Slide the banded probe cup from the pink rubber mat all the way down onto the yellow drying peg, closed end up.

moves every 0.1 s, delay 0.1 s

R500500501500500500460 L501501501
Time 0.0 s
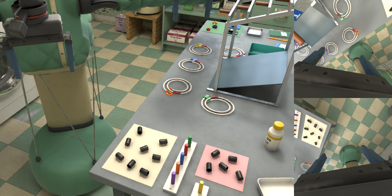C535 R442581389500600500404500473110e319540379 L541581483500600500404500473110e581584590

R508501500499500500460
R519504499498499499460
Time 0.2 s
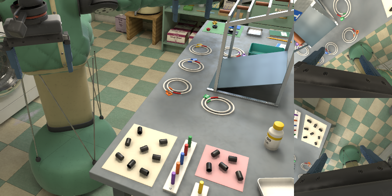C535 R442581389500600499404500473083e320540379 L541581483500600500404500473110e582584590

R533508498496498498460 L501501502
R544511495495497498460
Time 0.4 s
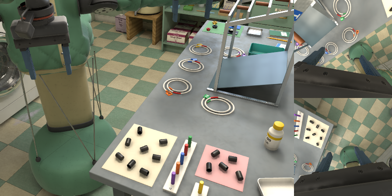C535 R447582388501600498404501472070e322540379 L541581483500600500404500473110e582584590

R550513494494497497460
R552515494493497497480e541509497
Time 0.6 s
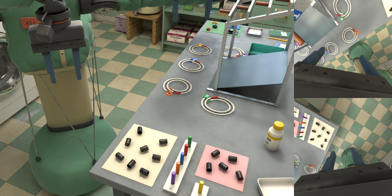C535 R457584387503600494405501470036e330541378 L541581483500600500404500473110e582584590

R551515494493496496500e541508499
R551514494493496496500
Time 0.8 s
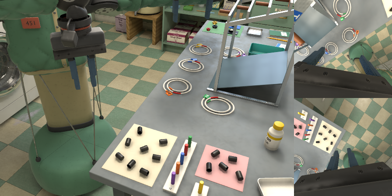C535 R468588385505599489405501468027e340541377 L541581482500600500404500473110e582584590

R551516494492496496500
R549517494492497496500
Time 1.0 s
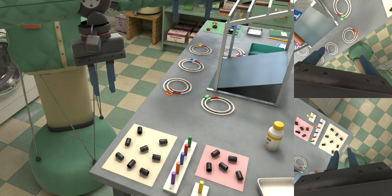C535 R479591383508599485406502465027e349542378 L541581483500600500404500473110e582584590

R550518494492496496500
R551518493492496496500
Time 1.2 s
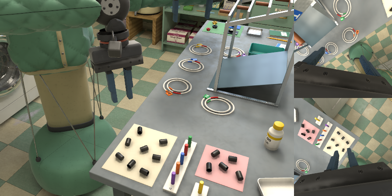C535 R490595381511597480407502463027e358543378 L541581483500600500404500473110e582584590

R549519494492496495500
R550522494491496495500
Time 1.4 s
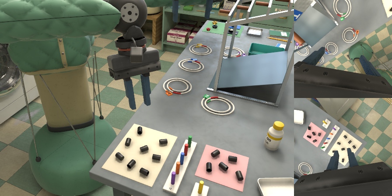C535 R503600379515595473409503459027e371546380 L541581483500600500404500473110e582584590

R549523494491495495500
R547523494491495495500
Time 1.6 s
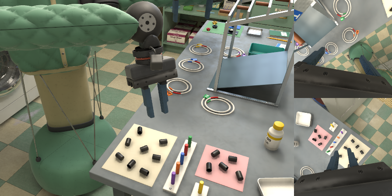C535 R511604378518594469410503457027e375547381 L541581483500600500404500473110e582584590

R546525494491496495500
R545526494490495495500
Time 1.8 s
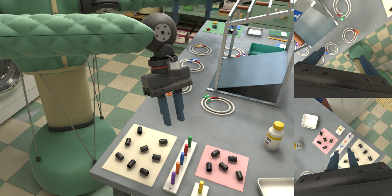C535 R521609376522591464412503453027e383550383 L541581483500600500404500473110e582584590

R544528494490495495500
R543530494490495495500
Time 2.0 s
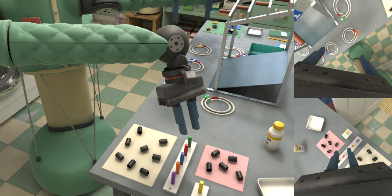C535 R531615374526587459413502450027e390553385 L541581483500600500404500473110e582584590

R542533495490495494500
R539533495489494494500
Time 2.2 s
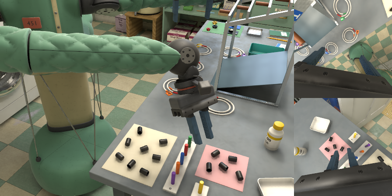C535 R541622373530583454415501447027e398556388 L541581483500600500404500473110e582584590

R530529497491495496500
R520522499495498497500
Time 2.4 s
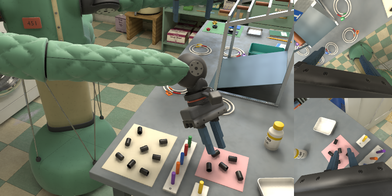C535 R549629371535579449418500443027e404561391 L541581483500600500404500473110e582584590

R510513499
R502504500
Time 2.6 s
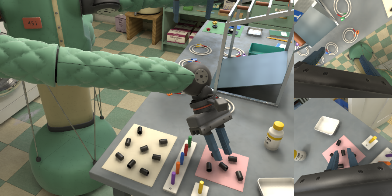C535 R553634371536577447418499443027e408564393 L542581483500600500404500473110e582584590

hold
R498499501
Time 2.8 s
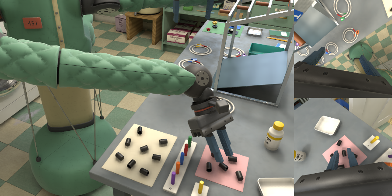C535 R553634371537577447418500443027e409565393 L541581483500600500404500473110e582584590

hold
hold
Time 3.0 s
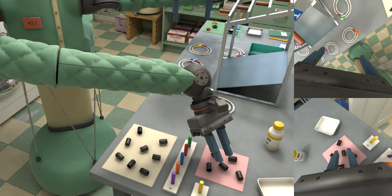C535 R553634371537576447418500443027e409565393 L541581483500600500404500473110e582584590

hold
R499501501
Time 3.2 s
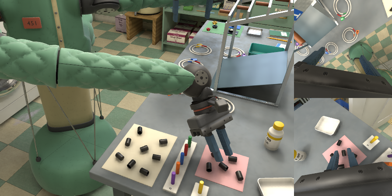C535 R553634371537576447418500443027e409565393 L541581483500600500404500473110e582584590

hold
hold
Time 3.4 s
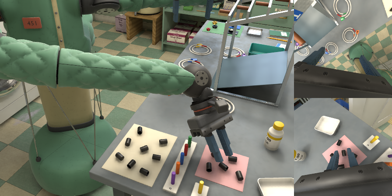C535 R553634371537577447418500443027e409565393 L541581483500600500404500473110e582584590

hold
R499500501
R500504500500499500500
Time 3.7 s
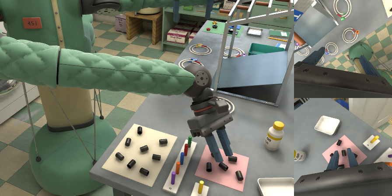C535 R553634371537577447418500443027e409565393 L541581483500600500404500473110e582584590

R501509499
R500513499
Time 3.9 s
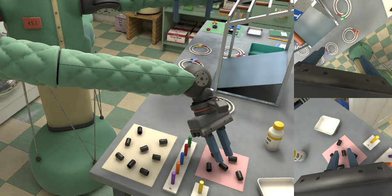C535 R553635371537577447418500442027e409566393 L541581483500600500404500473110e582584590

R499515500
R499512501
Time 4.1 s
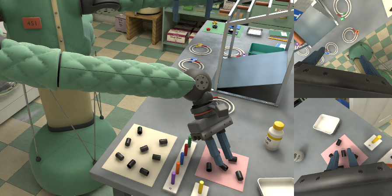C535 R554637370537577448419500442027e410567394 L541581483500600500404500473110e582584590

R500508502
R499504502
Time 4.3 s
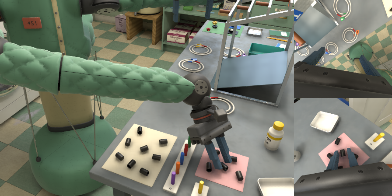C535 R554641370537577448419500442027e410569394 L541581483500600500404500473110e582584590

hold
hold
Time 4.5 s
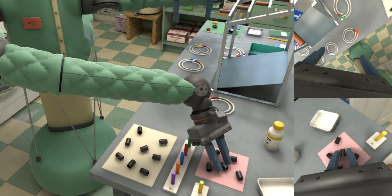C535 R554642370537577448419500442027e410569394 L541581483500600500404500473110e582584590

hold
R499500501500500500473
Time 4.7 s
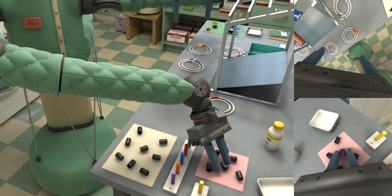C535 R554642370537577448419500442027e410569394 L541581483500600500404500473110e582584590

hold
hold
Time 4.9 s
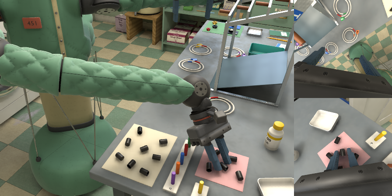C535 R554642370537577448419500442027e410569394 L541581483500600500404500473110e582584590

hold
hold
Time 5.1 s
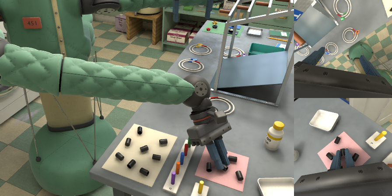C535 R554642370537577448419500442014e410569394 L541581483500600500404500473110e582584590

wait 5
R499499501
hold
hold
hold
R498494501503502500500
R497488501507504499500
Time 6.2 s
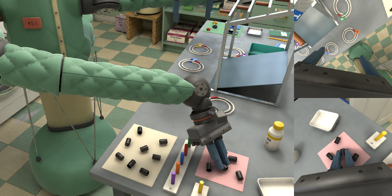C535 R554642370537577448419500442014e410569394 L541581483500600500404500473110e582584590

R496484501512507499500
R495484500515509499500
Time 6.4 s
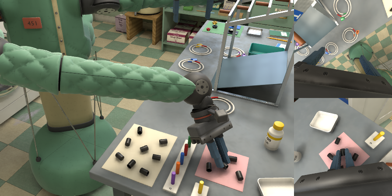C535 R553639370536579450417503444014e409569393 L541581483500600500404500473110e582584590

R494484498516510499500
R493485496516510499500
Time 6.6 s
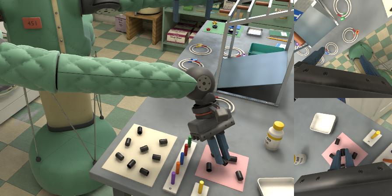C535 R553635370534584457413510451014e409569393 L541581483500600500404500473110e582584590

R492487494516510499500
R491488494517510499500
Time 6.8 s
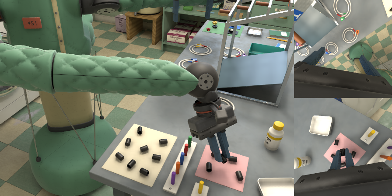C535 R551632369531588465410516459014e408569392 L541581483500600500404500473110e582584590

R491490493517510498500
R490492492516510499500
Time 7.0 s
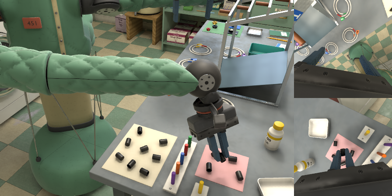C535 R549629367530593477407522471014e406572391 L541581483500600500404500473110e582584590

R489493492516510499500
R489494492516511499500
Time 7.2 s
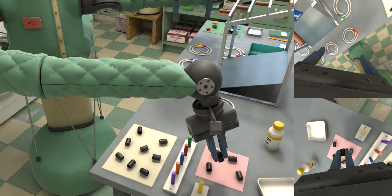C535 R548628366529594484406525478014e405572391 L541581483500600500404500473110e582584590

R490496491516510499500
R490497492516510499500
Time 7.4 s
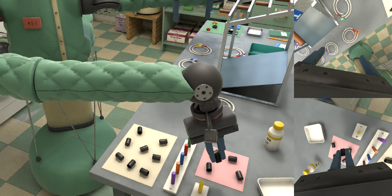C535 R545626364529595493405528490014e404574390 L541581483500600500404500473110e582584590

R490497492516510499500
R491498492516510498500
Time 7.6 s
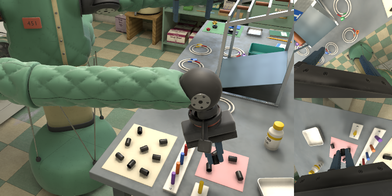C535 R543626362530595502404530500014e403577390 L541581483500600500404500473110e582584590

R491499492517510498500
R491499492516510499500
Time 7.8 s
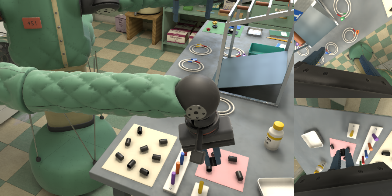C535 R542625360531594512405530511014e402579389 L541581483500600500404500473110e582584590

R491500493516510499500
R491501493516510499500
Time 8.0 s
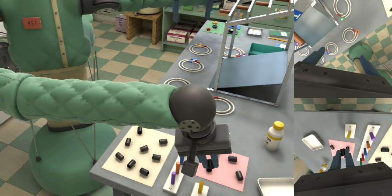C535 R540625358534592521407529522014e401582389 L541581483500600500404500473110e582584590

R492501492516510499500
R493501494516510499500
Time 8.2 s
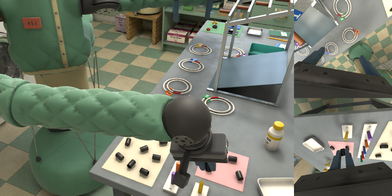C535 R538625356536589529409526533014e400585388 L541581483500600500404500473110e582584590

R493501494516510499500
R493502494517511499500
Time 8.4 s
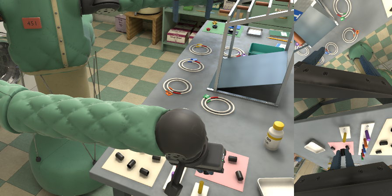C535 R537626354539584537412523542014e399588388 L541581483500600500404500473110e582584590

R494503495516510498500
R495503495516510498500
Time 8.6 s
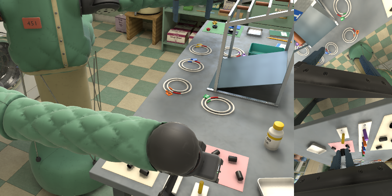C535 R535626353543579544416517552014e398591388 L541581483500600500404500473110e582584590

R496503497516510499500
R497503499515510499500
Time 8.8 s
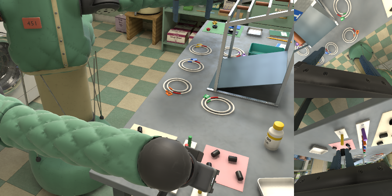C535 R534627351548572550421512560014e397595388 L541581483500600500404500473110e582584590

R498503499512508499500
R500502500508505499500
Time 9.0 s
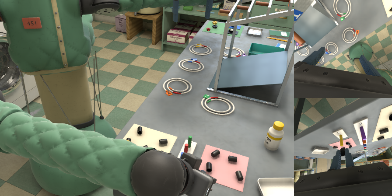C535 R534627351552566554425505566014e396598388 L541581483500600500404500473110e582584590

R500500502504503500500
hold
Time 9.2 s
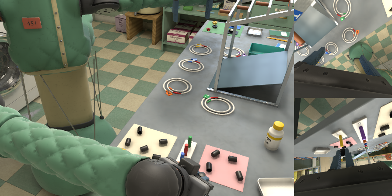C535 R534628350555562556428501570014e395600388 L541581483500600500404500473110e582584590

R500499501500500500500
R500500501
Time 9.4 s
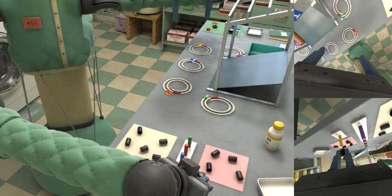C535 R534628351556561556429500570014e395601389 L541581483500600500404500473110e582584590

hold
hold
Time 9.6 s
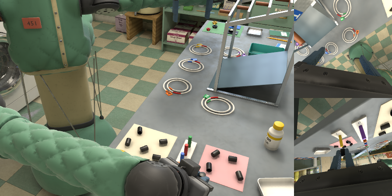C535 R534628351556561556429500570014e395600389 L541581483500600500404500473110e582584590

R500501502
R501503503499500501500
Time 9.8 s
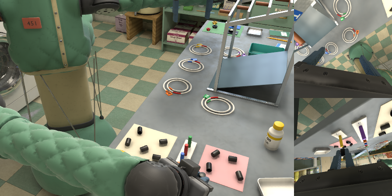C535 R534628351555561556429500570014e395601389 L541581483500600500404500473110e582584590

R501504503
R500504502
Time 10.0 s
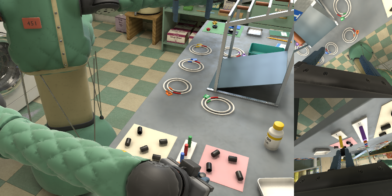C535 R534629351555562556429500570014e396601389 L541581483500600500404500473110e582584590

R499504501
R499505501
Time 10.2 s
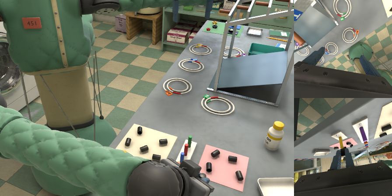C535 R534630351555562556429500570014e396601389 L541581483500600500404500473110e582584590

R499506501
R499508501
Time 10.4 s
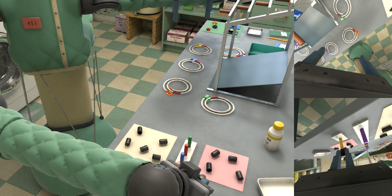C535 R534631351555562556429500570014e396601389 L541581483500600500404500473110e582584590

R500508501
R500508501
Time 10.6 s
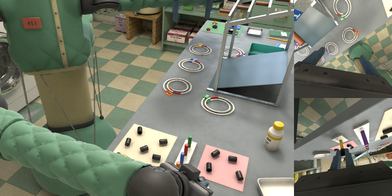C535 R534633351555562556429500570014e396602389 L541581483500600500404500473110e582584590

R499506501
R499504501
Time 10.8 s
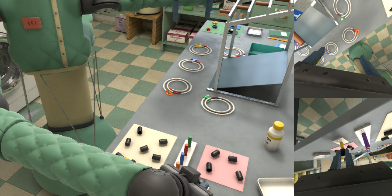C535 R534635351555562556429500570014e396603390 L541581483500600500404500473110e582584590

R499502502
hold
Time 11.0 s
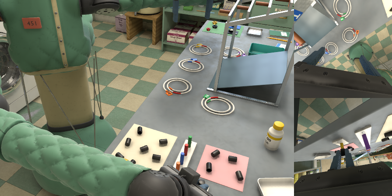C535 R534635351555562556429500570014e396603390 L541581483500600500404500473110e582584590

hold
hold
R499501501500500500513
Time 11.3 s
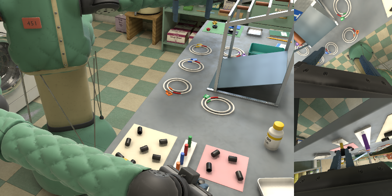C535 R534635351555562556429500570014e396604390 L541581483500600500404500473110e582584590

hold
hold
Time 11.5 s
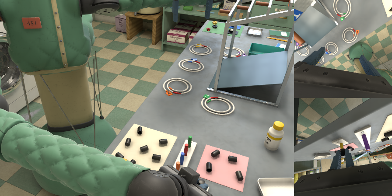C535 R534635351555562556429500570020e396604390 L541581483500600500404500473110e582584590

hold
R499498501
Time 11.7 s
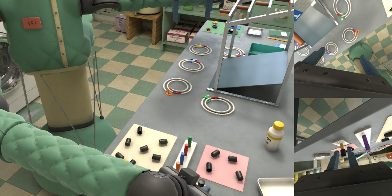C535 R534636351555562556429500570027e396604390 L541581483500600500404500473110e582584590

R497492498
R493485496
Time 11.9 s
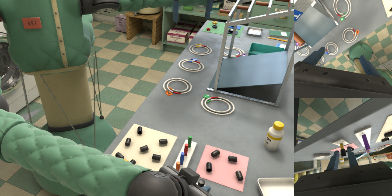C535 R534634350555562556429500570027e396603389 L541581483500600500404500473110e582584590

R490475495
R487466496
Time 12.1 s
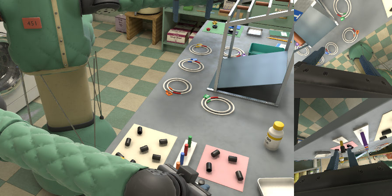C535 R533631349555562556429500570027e395602389 L541581483500600500404500473110e582584590

R486463505
R485466512
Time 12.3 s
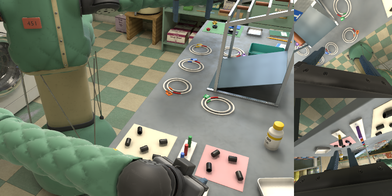C535 R530623349555562556429500570027e392599387 L541581483500600500404500473110e582584590

R486474516
R489483514
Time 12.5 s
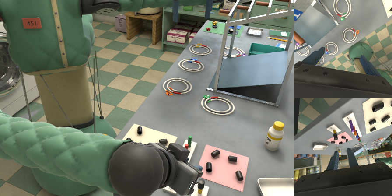C535 R527616352555562556429500570027e387598384 L541581483500600500404500473110e582584590

R494492509
R499497504
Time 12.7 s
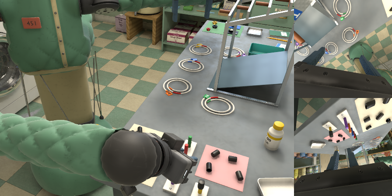C535 R524613355555562556429500570027e383598383 L541580483500600500404500473110e582584590

hold
hold
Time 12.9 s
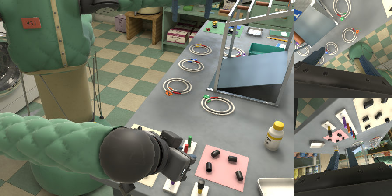C535 R524613355555562556429500570027e382598383 L541581483500600500404500473110e582584590

hold
hold
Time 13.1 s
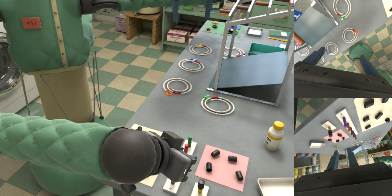C535 R525613355555562556429500570027e383598383 L541581483500600500404500473110e582584590

R499500502
hold
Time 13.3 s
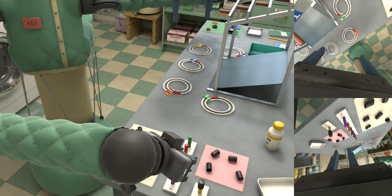C535 R524613355555562556429500570027e382598383 L541581483500600500404500473110e582584590

hold
hold
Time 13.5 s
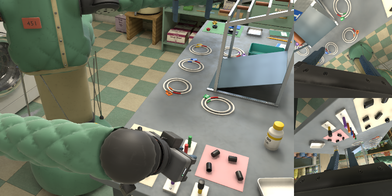C535 R524613355555562556429500570027e382598383 L541581483500600500404500473110e582584590

hold
hold
hold
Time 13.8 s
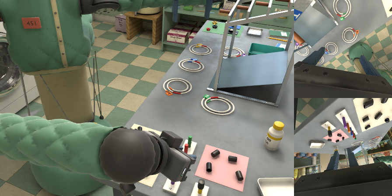C535 R524613355555562556429500570027e382598383 L541581483500600500404500473110e582584590

hold
hold
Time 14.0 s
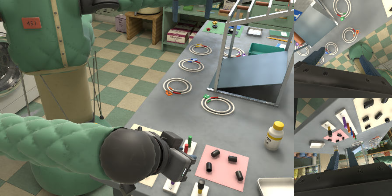C535 R524613355555562556429500570027e382598383 L541581483500600500404500473110e582584590

hold
hold
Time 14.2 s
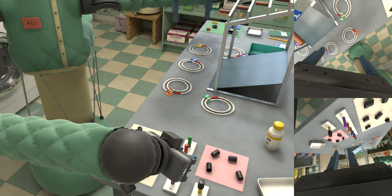C535 R524613355555562556429500570027e382598383 L541581483500600500404500473110e582584590

done
